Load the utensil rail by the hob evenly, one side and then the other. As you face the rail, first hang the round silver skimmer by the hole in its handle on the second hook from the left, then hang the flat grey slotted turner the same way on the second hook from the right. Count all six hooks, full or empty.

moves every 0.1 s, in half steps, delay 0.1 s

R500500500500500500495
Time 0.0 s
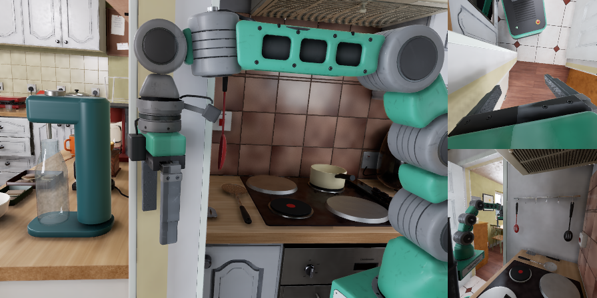C513 R473560365500600500543500410110e565489378

R510498498500502500500
R524496495500506500486
R546492487500510500500
R567488482500514498470
R584490484502518498500
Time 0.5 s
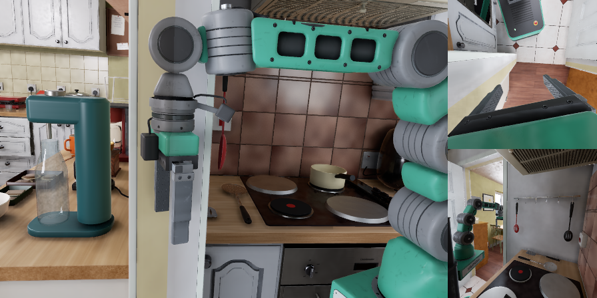C513 R482559363500600500537500407094e574486379

R600496495502522498468
R608504507502526496500
R605514523502530496467
R595526539502532496500
R589534552502534496478
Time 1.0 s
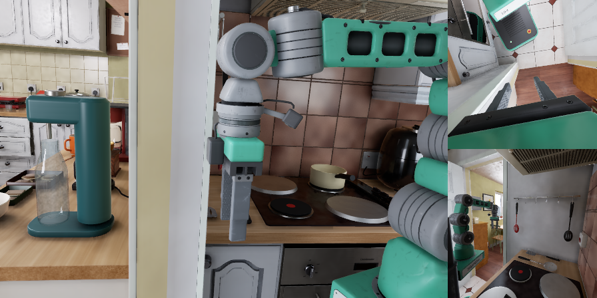C513 R508561366501600502513502401049e598482383

R578540564502534494500
R568544574502536494500
R560546582504538494500
R552546587504538496500
R541544591502536496500
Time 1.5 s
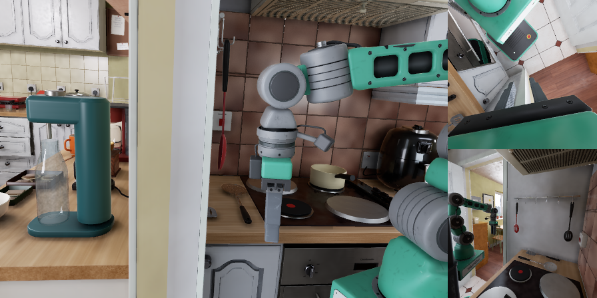C513 R526573386506600502480503402036e612484383

R533540595502536496500
R527536599502538494500
R523532601500538496500
R517526605500536496500
R513522606500536498500
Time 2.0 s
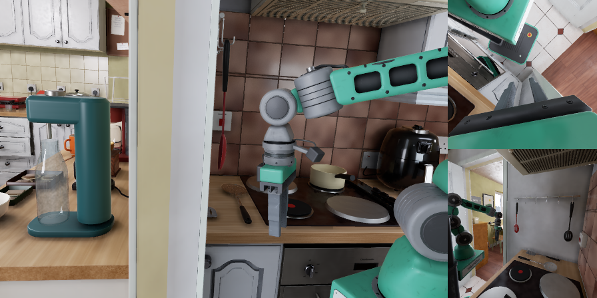C513 R533582411509600499449504414036e608484380

R507518608500536498500
R507514610500534498500
R505514612500532500500
R501512610500530500500
R501512610500530500500
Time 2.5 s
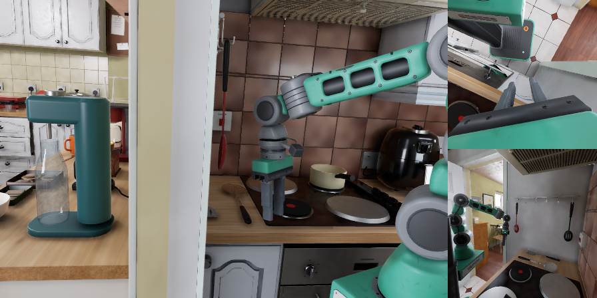C513 R535586439509599494426502433036e594484388

R499512612500528502500
R499512612502526502500
R497512612502526502500
R493516612502528502500
R491518612500526502500
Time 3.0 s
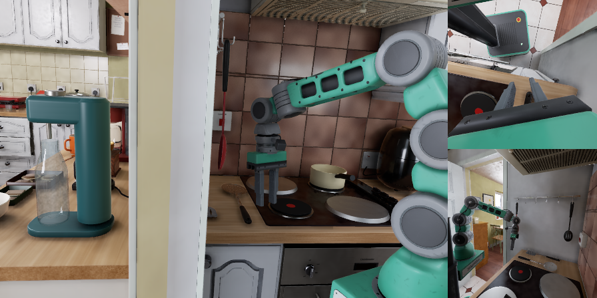C513 R534589467506599491411501454036e583488405

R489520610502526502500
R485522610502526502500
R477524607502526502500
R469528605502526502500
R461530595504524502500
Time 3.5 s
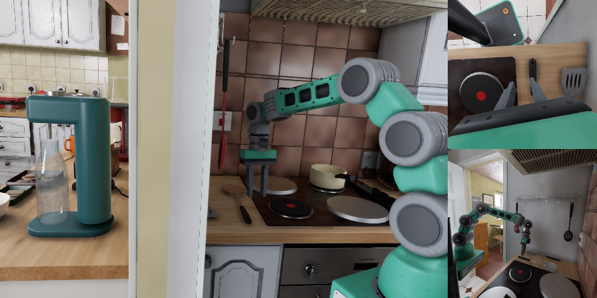C513 R530594492503599489404500473036e576498422

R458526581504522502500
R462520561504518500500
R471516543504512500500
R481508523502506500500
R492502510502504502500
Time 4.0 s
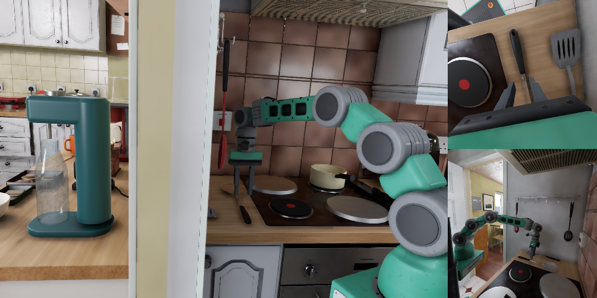C513 R520599509502600491401501489036e568514438

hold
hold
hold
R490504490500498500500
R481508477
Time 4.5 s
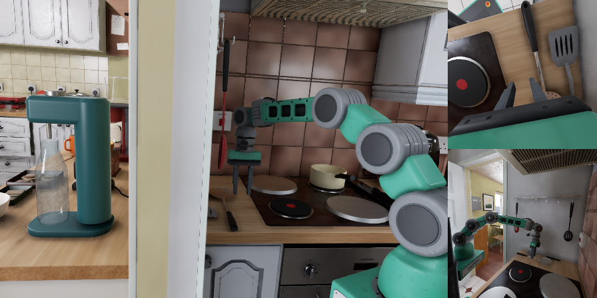C513 R520599509501600491401500490036e568514438

R469512465
R463514459500498500500
R467516463
R477520471
R486526486
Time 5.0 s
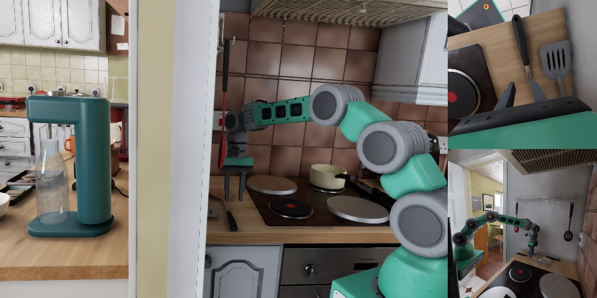C513 R512604500501600491401500488036e565512434

R494528496
R500530500
R500526500
hold
R502506500
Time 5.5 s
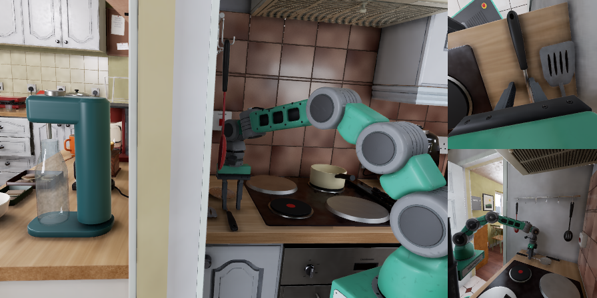C513 R511610499501600491401500488036e564514434

hold
R500500500500500500464
hold
hold
hold
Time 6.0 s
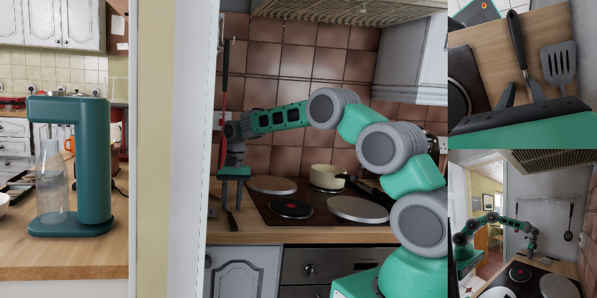C513 R511610499501600491401500488030e564514434

hold
hold
hold
hold
hold
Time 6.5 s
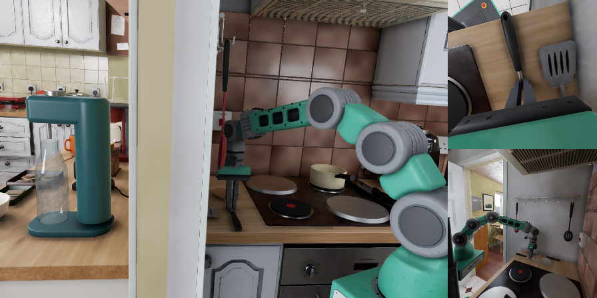C513 R511610499501600491401500488008e564514434

hold
R504486496
R506470494500498500500
R512460498502488500500
R520462503502478498500
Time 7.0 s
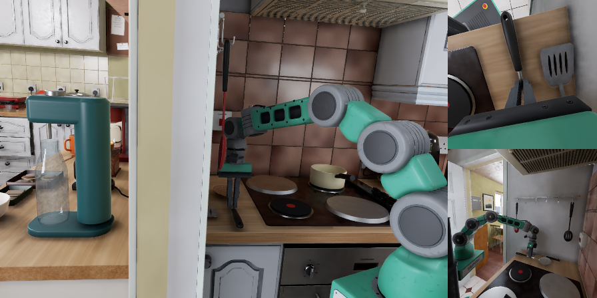C513 R512606498501600492401500487008e564512433

R528468505500470498500
R530474507500466498500
R530478509502462498500
R528482509502462498500
R528484509502464498500
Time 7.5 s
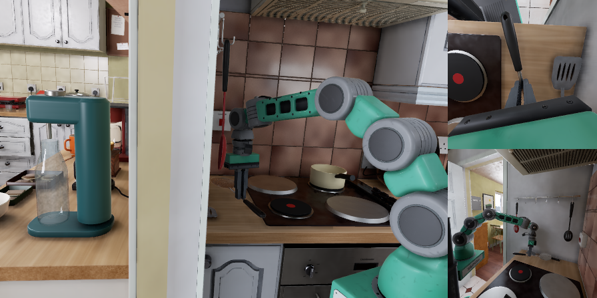C513 R520599500504600494411501455008e568507430

R526482511502464498500
R524484511502462500500
R524486509502462500500
R524486509502462498500
R522488511502462498500
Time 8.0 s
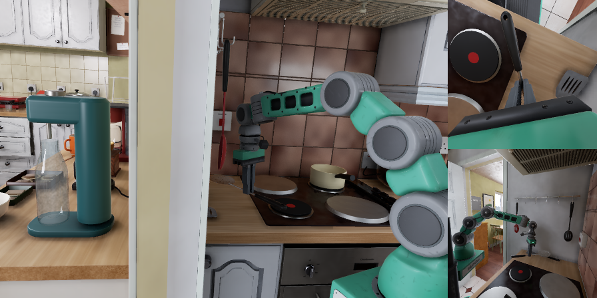C513 R527595503506600497431502428008e570504428

R520488511502462498500
R520490511502464498500
R518490510504462498500
R518492510504462498500
R516492510502464498500
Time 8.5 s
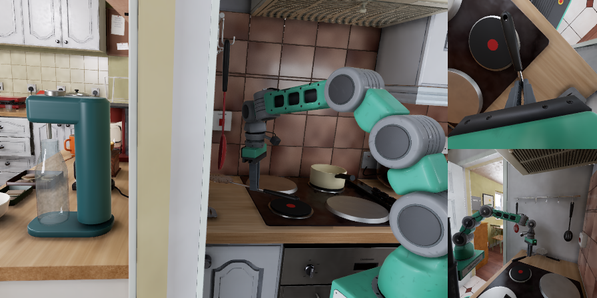C513 R531593506507600502457505410008e571503427

R516492512502464496500
R514496512502462496500
R512496510504462496500
R512494510504462496500
R510494512504462496500
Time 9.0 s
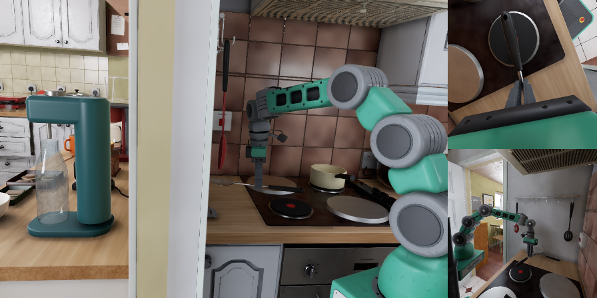C513 R535591509509599508494508401008e572501426

R510496512502464496500
R510498512504464496500
R508498512504462494500
R506498512504462494500
R504498512504464494500
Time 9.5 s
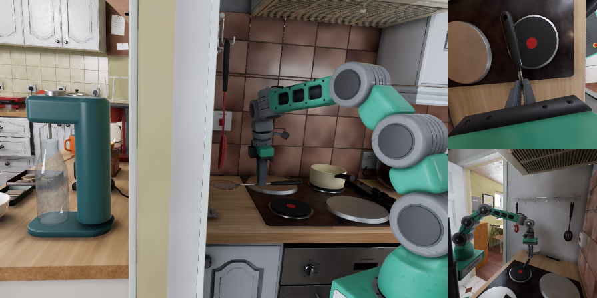C513 R537591512509599514528511405008e573500425

R504500512504464494500
R502500512504464494500
R500500512504464492500
R500500512504464492500
R498502512504464492500
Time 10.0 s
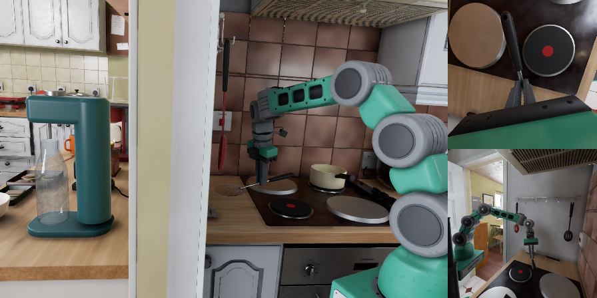C513 R538591516510597520559511420008e573499424

R496502512504464492500
R494504512504464492500
R492504512504464492500
R490504512504464492500
R488504510504462492500
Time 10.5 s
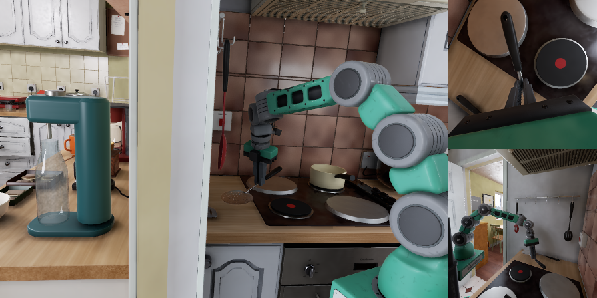C513 R536592519509596527582508444008e572499424

R484504510504462492500
R482504509504464490500
R482506509506466490500
R480512509508466490500
R482522509510468492500
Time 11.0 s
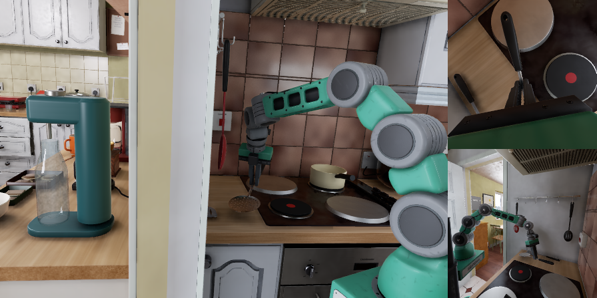C513 R531594522507594534597502474008e571500424

R490542512516480492500
R498554512520492495500
R502546508520498497500
R502532506516500498500
R502518502510500498500
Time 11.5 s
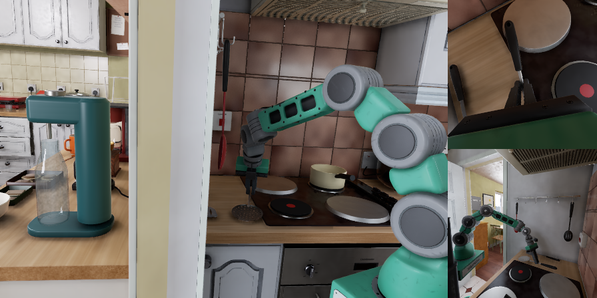C513 R530604524507588547599500484009e568502423

hold
hold
hold
R502488498
R502470492504498502500
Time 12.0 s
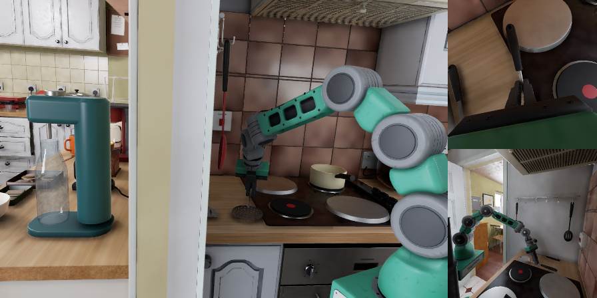C513 R530604524508587548599500484008e568502423

R498444484500494508500
R497424476496490512500
R491408470494484516500
R487400466492482518500
R487396464494480518500
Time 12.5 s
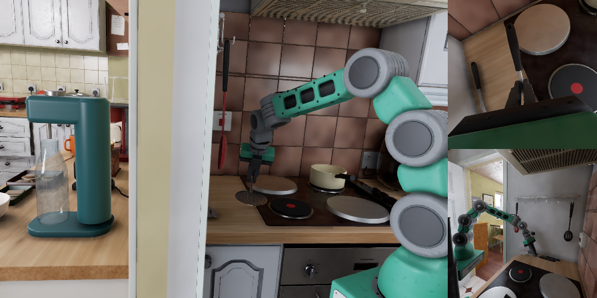C513 R529587518495588547599509493008e576494415

R485396462496480518500
R485396458496478518500
R487396458498478516500
R491396458500476514500
R493396456502476512500
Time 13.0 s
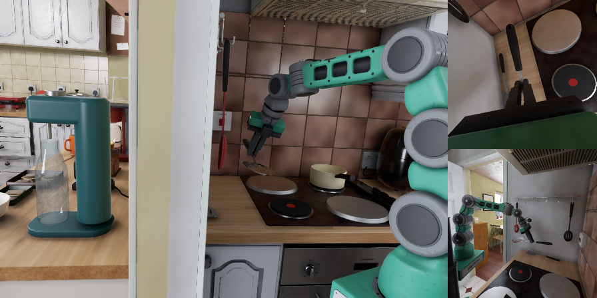C513 R525560508473587542596524512008e589485402

R497398454504474510500
R499398452506474508500
R503398450510474506500
R505398450512474504500
R509400448514472502500
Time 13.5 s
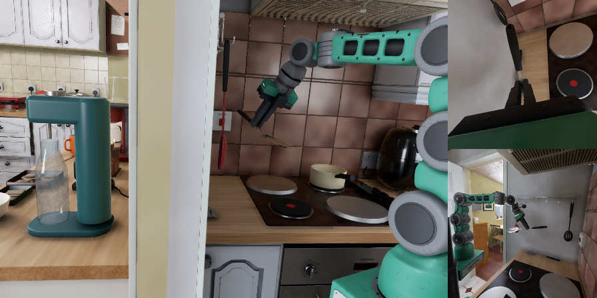C513 R525531494457581539588529538008e598481387

R513402450516470500500
R517406450520470499500
R517408448524472497500
R517414450524472495500
R515422452526474495500
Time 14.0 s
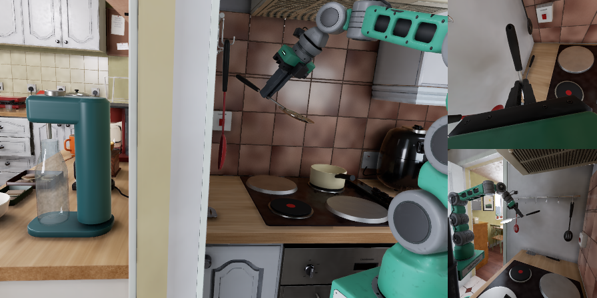C513 R529507481447574542575517564008e602481375

R515432458526474495500
R511434458526474493500
R509438460526476493500
R507444462526476493500
R505452466524478495500
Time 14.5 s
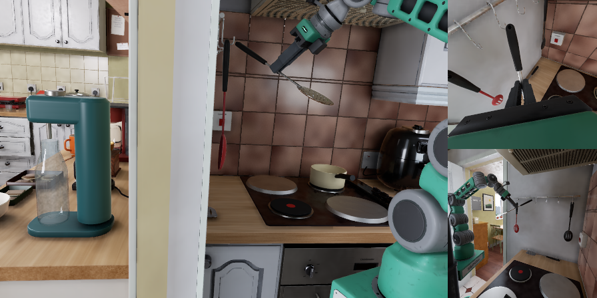C513 R532491471442567546561498579008e603482368

R501462472522482497500
R500474482516488498500
R500482488510492498500
R500490494
hold
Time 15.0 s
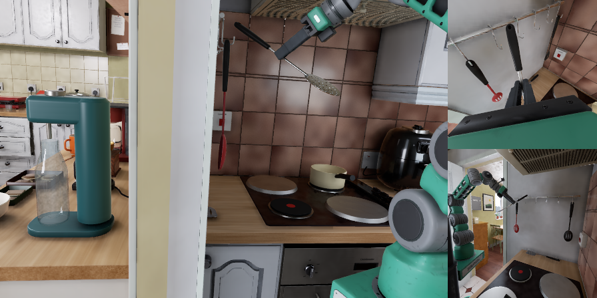C513 R533483465438561549550483585008e602483364

hold
R496500492496502498500
R493502480490504496500
R487504468484508492500
R483506460482510490500
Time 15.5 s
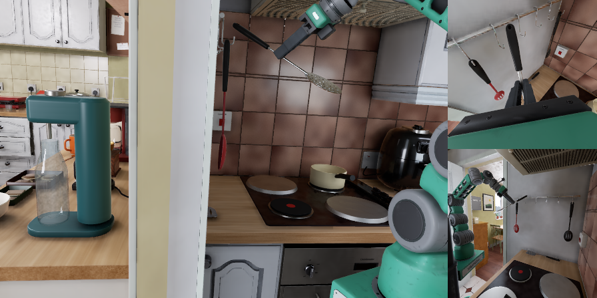C513 R531484461441566547552487584008e604483365

R481506457482510490500
R481504461484510490500
R485504472486508492500
R489506482490504496500
R494510490
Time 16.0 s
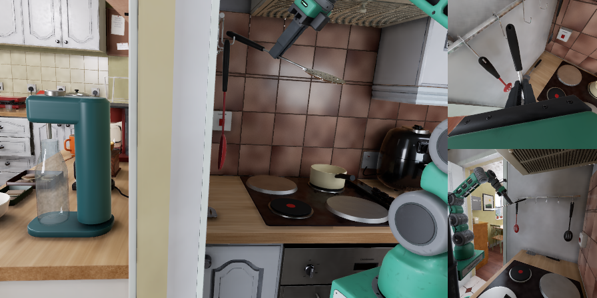C513 R528485453451576542558493581008e606482370

R496514496498500500500
R498514498
R498514502
R500512500
R502512500
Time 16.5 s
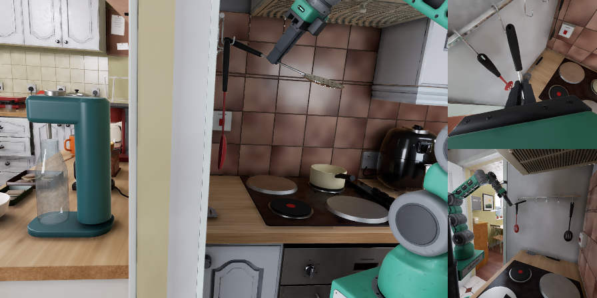C513 R527489452451577541558494581008e608482368

R500512500
R500512500
R500506500
hold
hold
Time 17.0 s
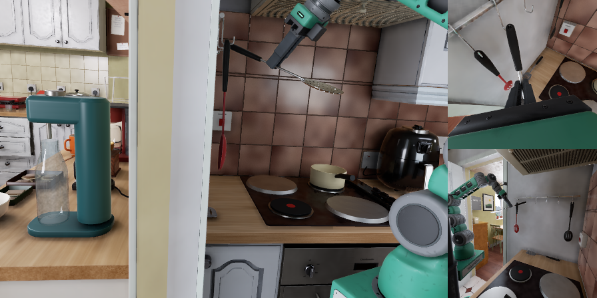C513 R527491452451577541558494581008e610483366

hold
R498504502500498504500
R496510504500496510500
R494514504500496514500
R494516504500496516500
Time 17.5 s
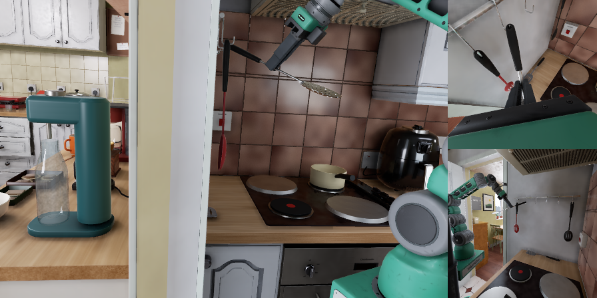C513 R526493453446574540557498582008e609484363

R492518504500494516500
R492520506498494518500
R488524506498492518500
R486528508497490520500
R482532511495488520500
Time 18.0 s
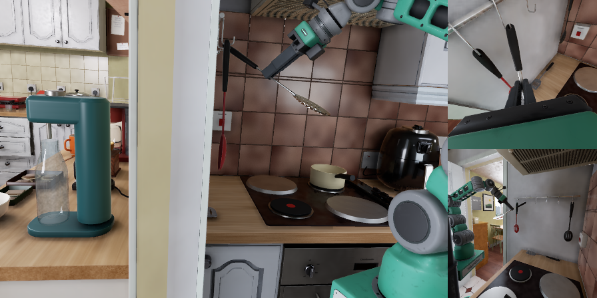C513 R523499454431563535551508586008e606485359

R480534513494486516500
R474538515494482514500
R467542519494480510500
R461542523496476504500
R461538525498474498500
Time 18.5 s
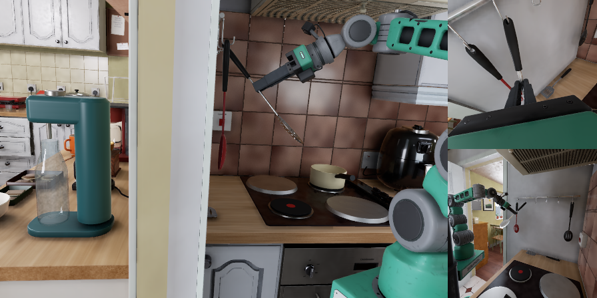C513 R517507458418553523537517591009e602484364

R459534525502476492500
R459528525504480488500
R461522525508482488500
R459520525510486490500
R457520525510488492500
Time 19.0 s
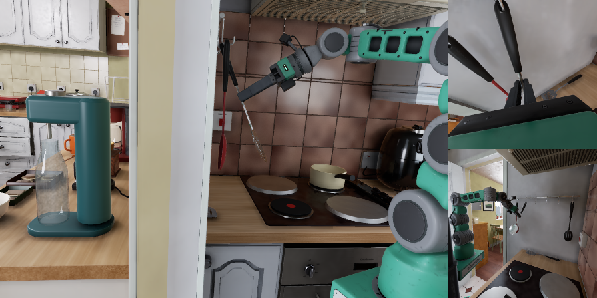C513 R507514465418557509518510598009e599483385

R451518521510490494500
R445514520510488498500
R450512517510490500500
R462508511508494500500
R478504505
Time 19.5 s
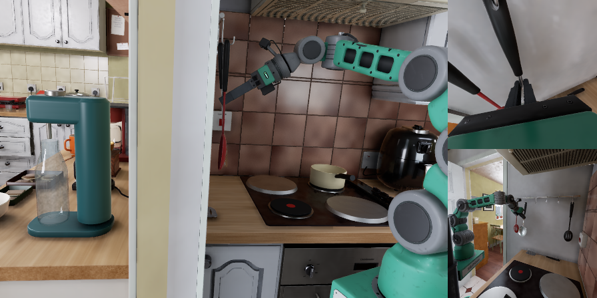C513 R495517470417555507509502600009e595495396

hold
hold
Re496510510
hold
hold
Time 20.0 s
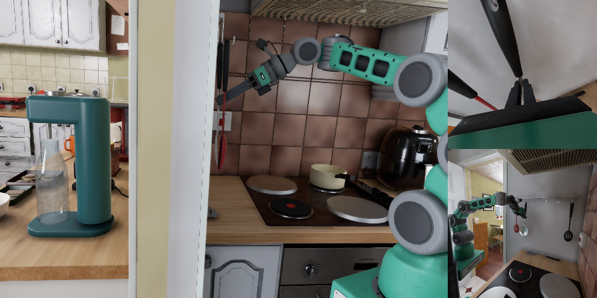C513 R494517470417555507509501600008e594496397

R498504500500500498524
hold
R500504500500500496500
hold
hold
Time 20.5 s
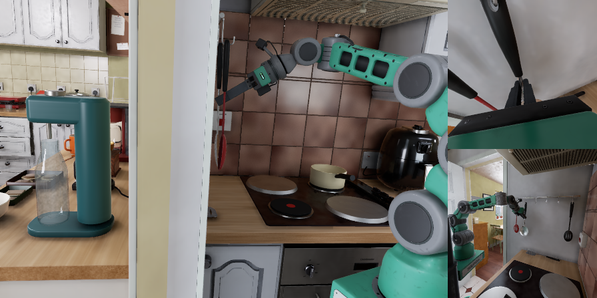C513 R494518470417556507509501600017e594496397

hold
R502498500
hold
hold
R510496500
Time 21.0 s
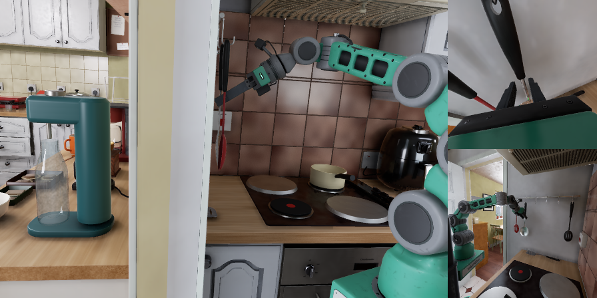C513 R494518470418556507509501600032e594496397

R524492503498504500500
R534490509498510498500
R538494515498516496500
R535498521498520496500
R531500525496522496500
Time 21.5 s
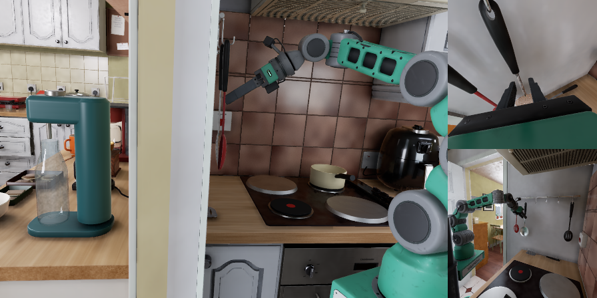C513 R501516472419558513518502598032e596495394

R523500521498518498500
R518500514500514498500
R510500508500508498500
hold
hold
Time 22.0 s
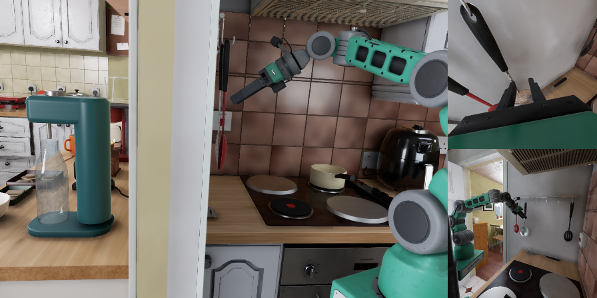C513 R506516477423559522530503595032e598495389

hold
hold
R500500500
R502502502498502500500
R504506508494504498500
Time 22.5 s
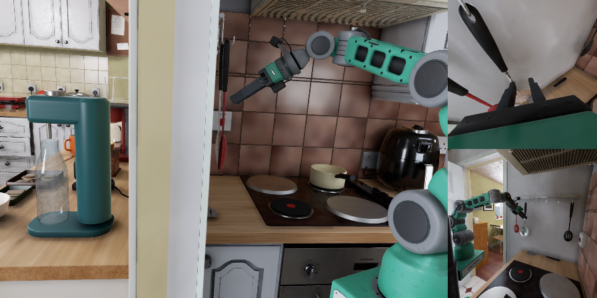C513 R506516477423560522530504595032e598495389

R507514518490508494500
R511524530486512490500
R513532538480516487500
R515540546478520485500
R513548552476522483507
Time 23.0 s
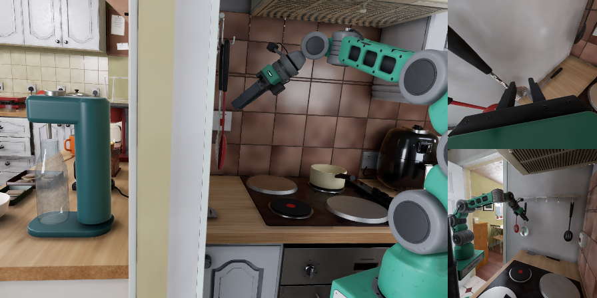C513 R509523485431569522542514590032e595495398

R508552554476524485500
R502556556478526485514
R496562556480528485500
R490568556480528483520
R484574556480528483500
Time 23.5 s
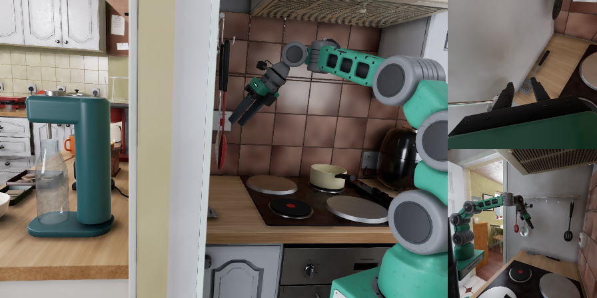C513 R509539500447583520564523573052e589498413

R479580553482528486511
R475586549484528486500
R471588547484530484509
R469592545486530484500
R467594541488528484500
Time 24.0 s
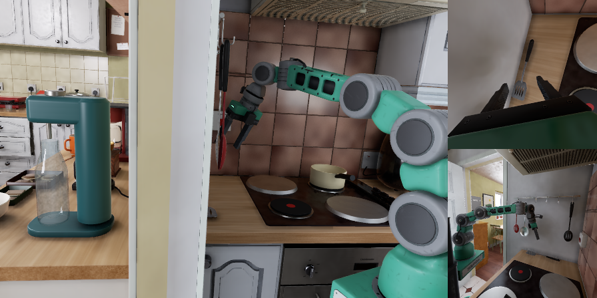C513 R502562513465592517584522550072e577508427

R465594537490528484500
R465596535490530484500
R465598531490530486500
R467594525492530486500
R471584519494528488500
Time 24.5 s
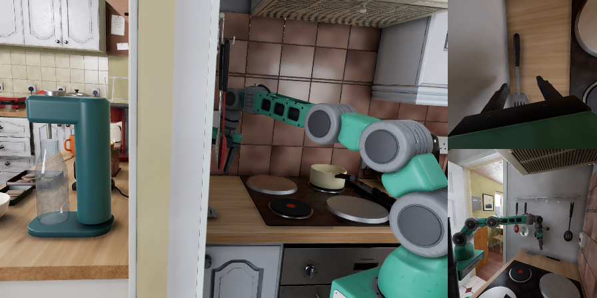C513 R494587521483598514596513524072e561528438

R478568511496524492500
R486548508498518496500
R492530504498510498500
R494514502500504498500
hold
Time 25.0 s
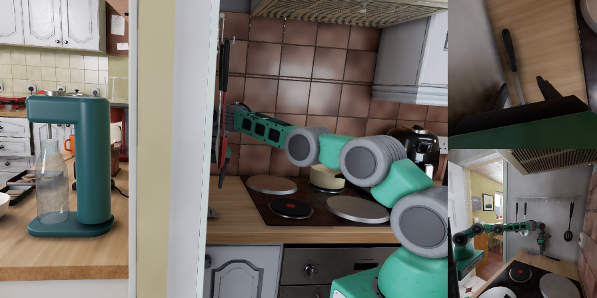C513 R490599522490599512599509510072e554540441

hold
hold
R500514502
R498528502
R500538500
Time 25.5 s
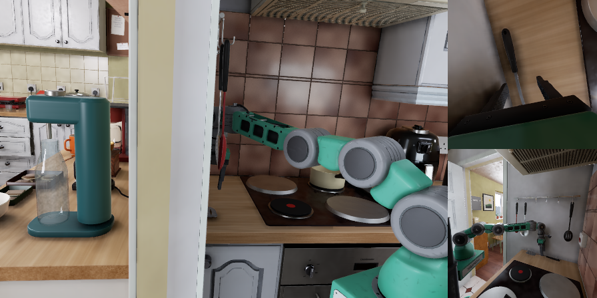C513 R490602523490599513599509510072e554541441

R500536500
R500530500
R500526500
R500516500
hold
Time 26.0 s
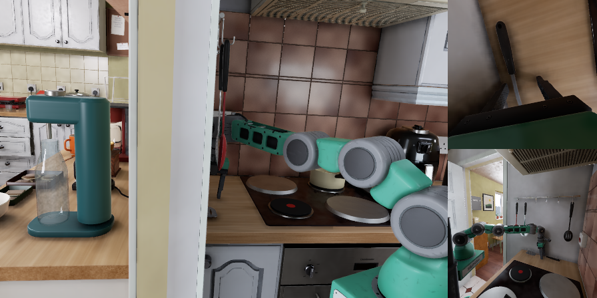C513 R490609523490599513599509510072e554542441

hold
R500498500500500500460
R500500500500500500460
R500500500500500500460
hold
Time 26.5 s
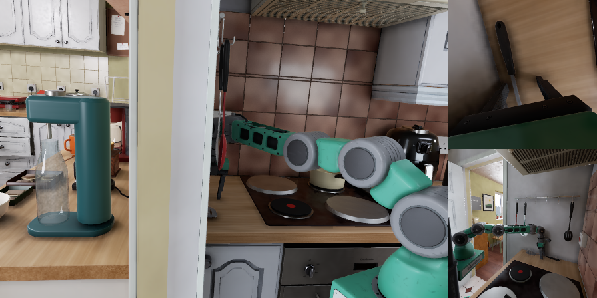C513 R490609523490599513599509510062e554542441

R500500500500500500460
R500500500500500500460
R500500500500500500460
R500500500500500500464
hold
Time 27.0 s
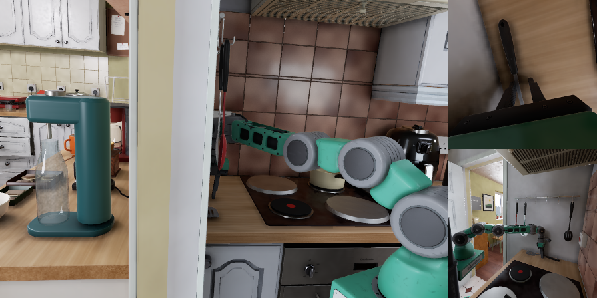C513 R490609523490599513599509510027e554542441

hold
hold
hold
hold
hold
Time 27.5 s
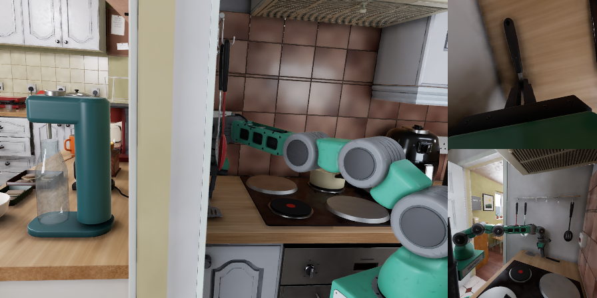C513 R489609523490599513599509510009e554542441

R502486496
R508470494
R524452497504502500500
R544450495508506498500
R560452488514514500500
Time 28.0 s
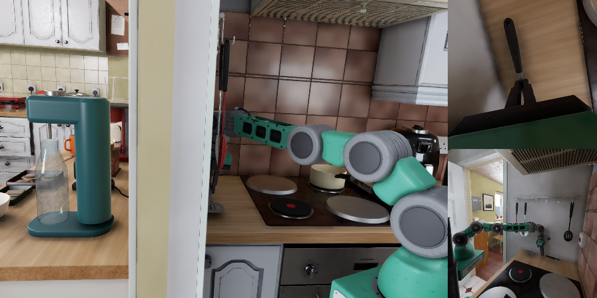C513 R494601522490598516599509509009e557533437

R573462476516518502500
R585472470520516501500
R595480473524508497500
R593488483526500489500
R580494494526494483500
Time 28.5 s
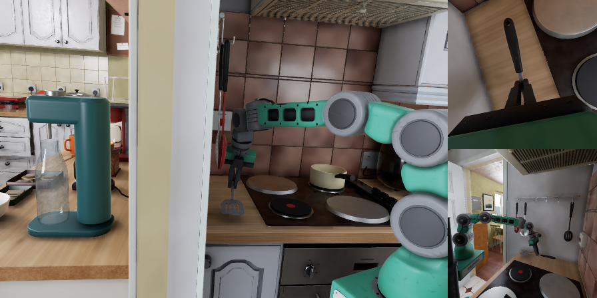C513 R514595516492594534600508500009e570515421

R552506505526492485500
R522518509528496493500
R504522506528500499500
R500524506532500499500
R498520506532500501500
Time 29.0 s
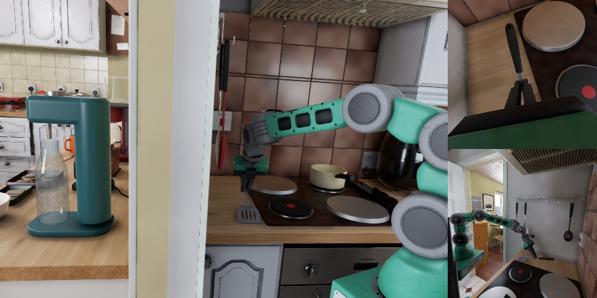C513 R524599517497584554600500504009e576511411

R498518506534500501500
R498516506534500501500
R496514506532498501500
R498510504528498501500
R498508502522500501500
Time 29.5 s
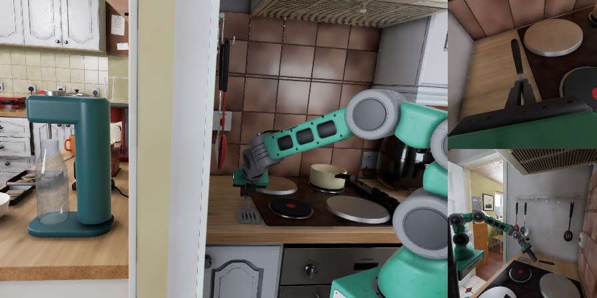C513 R524603519496566575600500505009e576514406

R498506502514500500500
R496502502
hold
hold
R498486500
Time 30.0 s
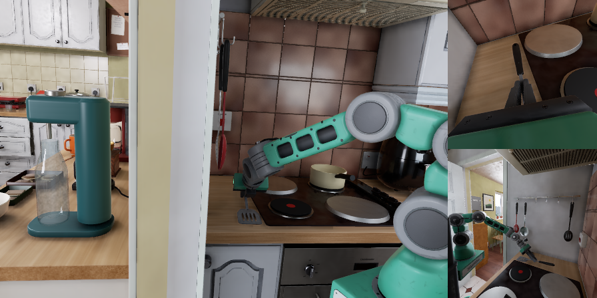C513 R524603519496562578600500505009e576515405

R496468500502500504500
R488444508496498514500
R482428517489498522500
R475410523487496526500
R471402521487494528500
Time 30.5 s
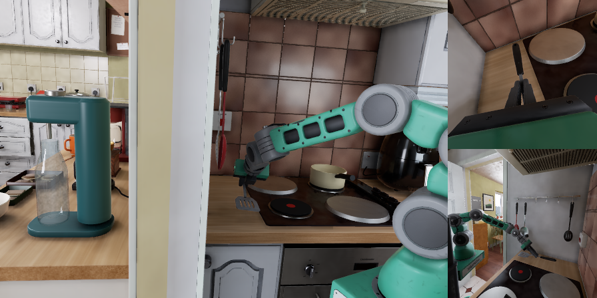C513 R520589521487565575599513506009e581509403

R471396521487490528500
R473394521489488528500
R475394519491484524500
R478392517495482520500e518486504
R484390516498482516500e516488506
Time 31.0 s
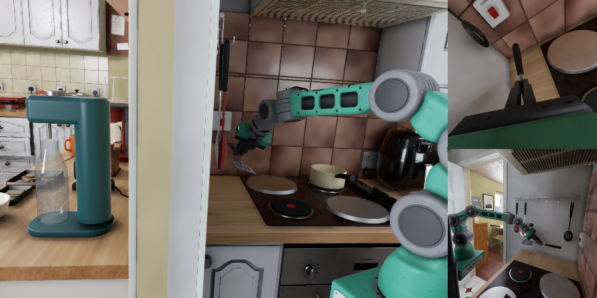C513 R514564526466566567593534513009e586504403

R490392514498480514500e514490512
R494390514502478512500
R500390514506476508500
R504390512508476504500
R510390510512474500500
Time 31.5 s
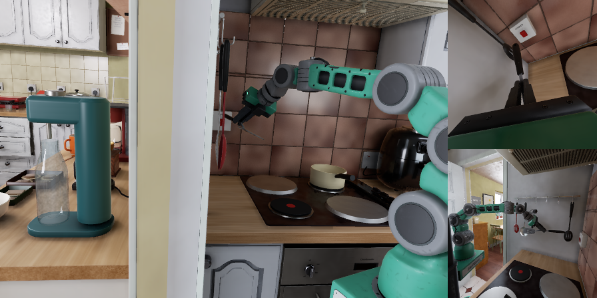C513 R512532530447561559584542533009e590500408

R516394508516474498500
R522396509520472495500
R526404507522472493500
R526414507524474491500
R522422505526476491500
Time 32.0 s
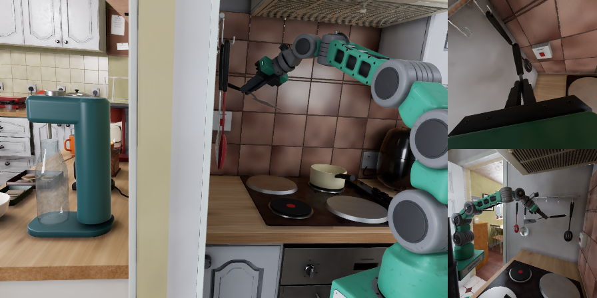C513 R518506532436554555575529559009e592498416

R520428501528478491500
R518434500528478491500
R514438500528478491500
R508448500526482493500
R506456498522486495500
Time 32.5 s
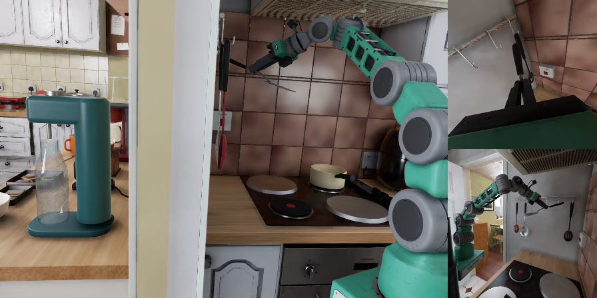C513 R522489532430546555563505577009e595498423

R504468496516490496500
R502478498510492498500
R500492500
hold
hold
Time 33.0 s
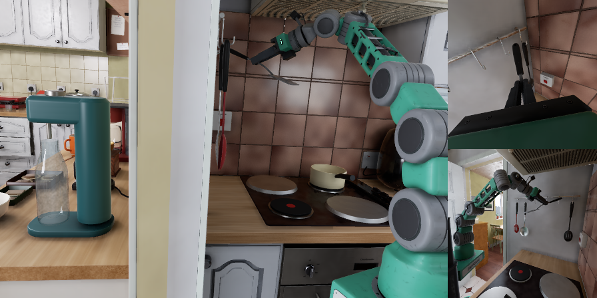C513 R523485532427543554559498581009e596498425

R486496490
R475496481500498502500
R471500477498498502500
R478506483
R488512492
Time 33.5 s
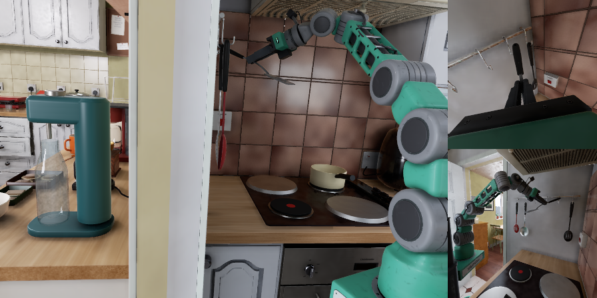C513 R518485528426542553558499581009e594497422

R494512496
R500512500
R500514502
R498514500
R498512500
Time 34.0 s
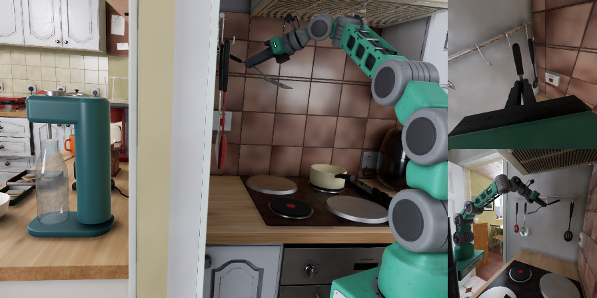C513 R517488528426542553558499581009e594497419

R498512500
R498514500
hold
hold
hold
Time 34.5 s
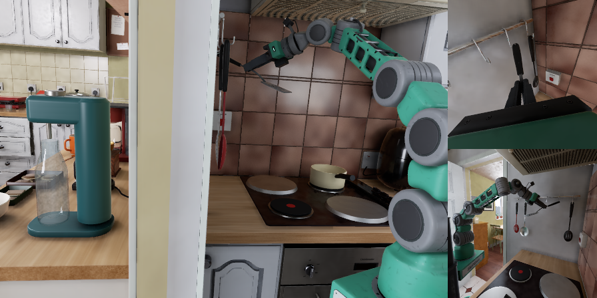C513 R517491527426542553558499581009e594498418

hold
R500504500500498506500
R498510502498494510500
R492526508494492512500
R482540511494490510500
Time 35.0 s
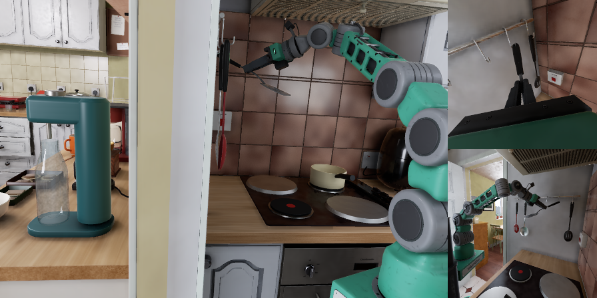C513 R516493528422538550555504583009e595499419

R472558515492488506500
R463570521488486500500
R453572529492482500500
R449564535496480500500
R445554536502480502500
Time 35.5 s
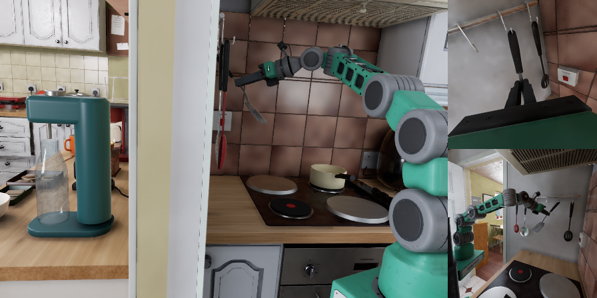C513 R507507534414534537542510590009e593508433

R439548538506480502500
R437536532508486504500
R435526526506492504500
R435516520506496506500
R441514518506498508500
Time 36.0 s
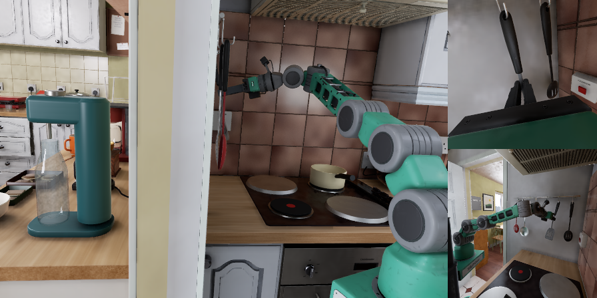C513 R492515542408527529531505595009e587523450

R452510515504498506500
R464510509502500502500
R478508505500500500500
hold
hold
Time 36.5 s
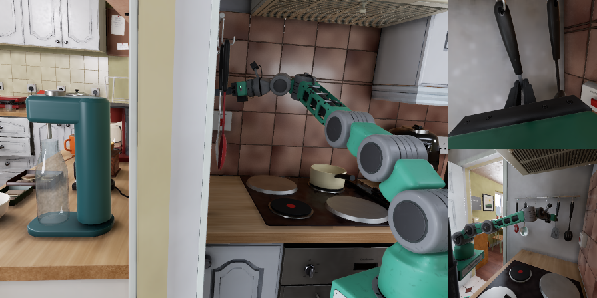C513 R484516544406520528530503595009e583529453

hold
R498500500500500500500
hold
hold
R502500498
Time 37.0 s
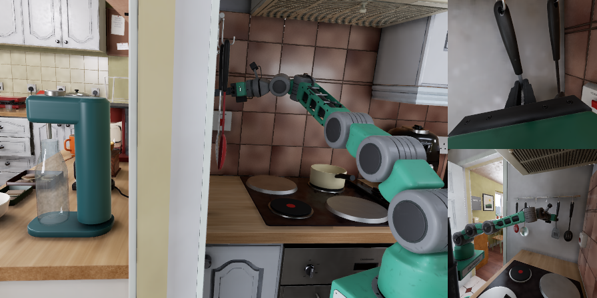C513 R484515545406520528530503595009e583529453

hold
hold
R500500498500500498523
R500500500500500500500
hold
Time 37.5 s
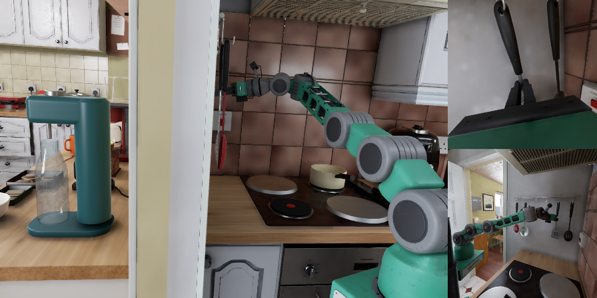C513 R484515545406520528530503595009e583529453

hold
hold
hold
hold
hold
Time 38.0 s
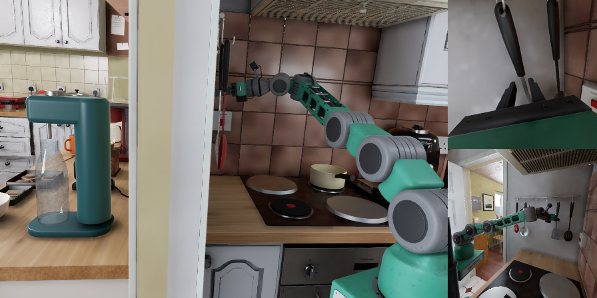C513 R484516545406520528530503595032e583529453

R502500498
R514502494496500496500
R532502491494500494511e516474492
R550500487492502496500
R565500478490504498528
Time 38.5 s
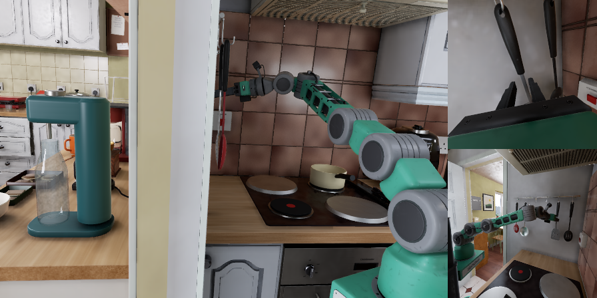C513 R488516544407523528530505595032e584526452

R579500470486508496500
R589502466482510494538
R589502466482510494500
R579502468482510494526
R559502478486508496500
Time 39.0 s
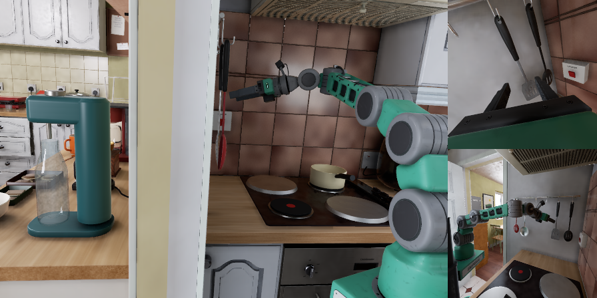C513 R512516535411531532539518590072e596509435

R540502485492504496500
R520502493496502498500
hold
hold
hold
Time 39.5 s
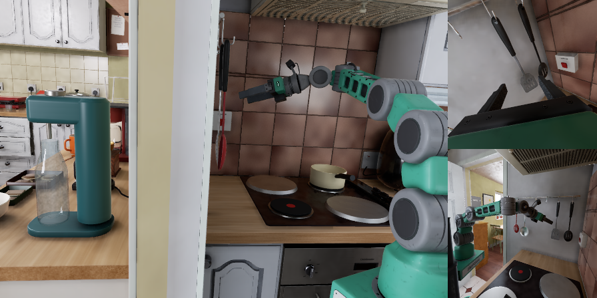C513 R517517533412533533541521589080e598507432

hold
hold
hold
hold
hold
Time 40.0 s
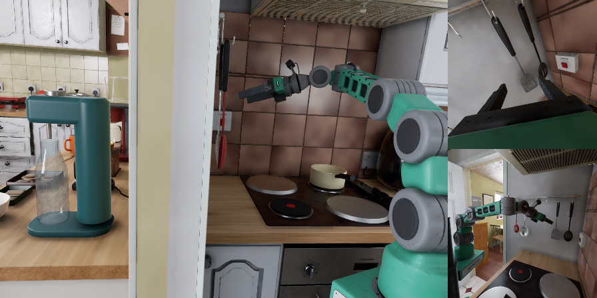C513 R517517533412533533541521589080e598507432

hold
hold
hold
hold
hold
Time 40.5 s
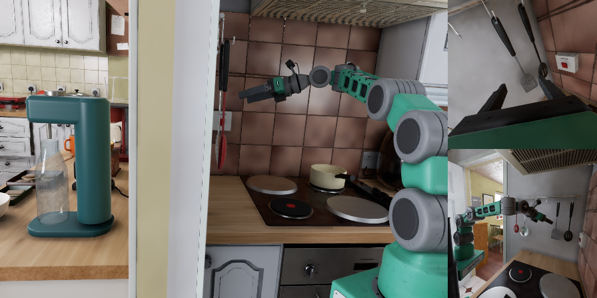C513 R517517533412533533541521589080e598507432

hold
hold
hold
hold
hold
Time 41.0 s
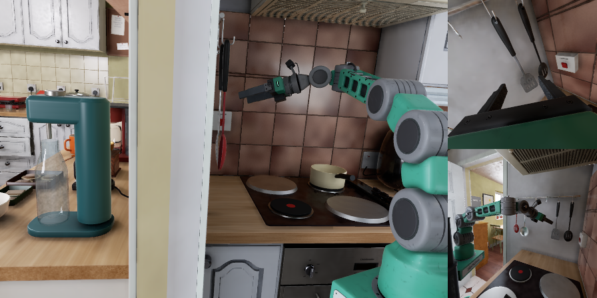C513 R517517533412533533541521589080e598507432

done
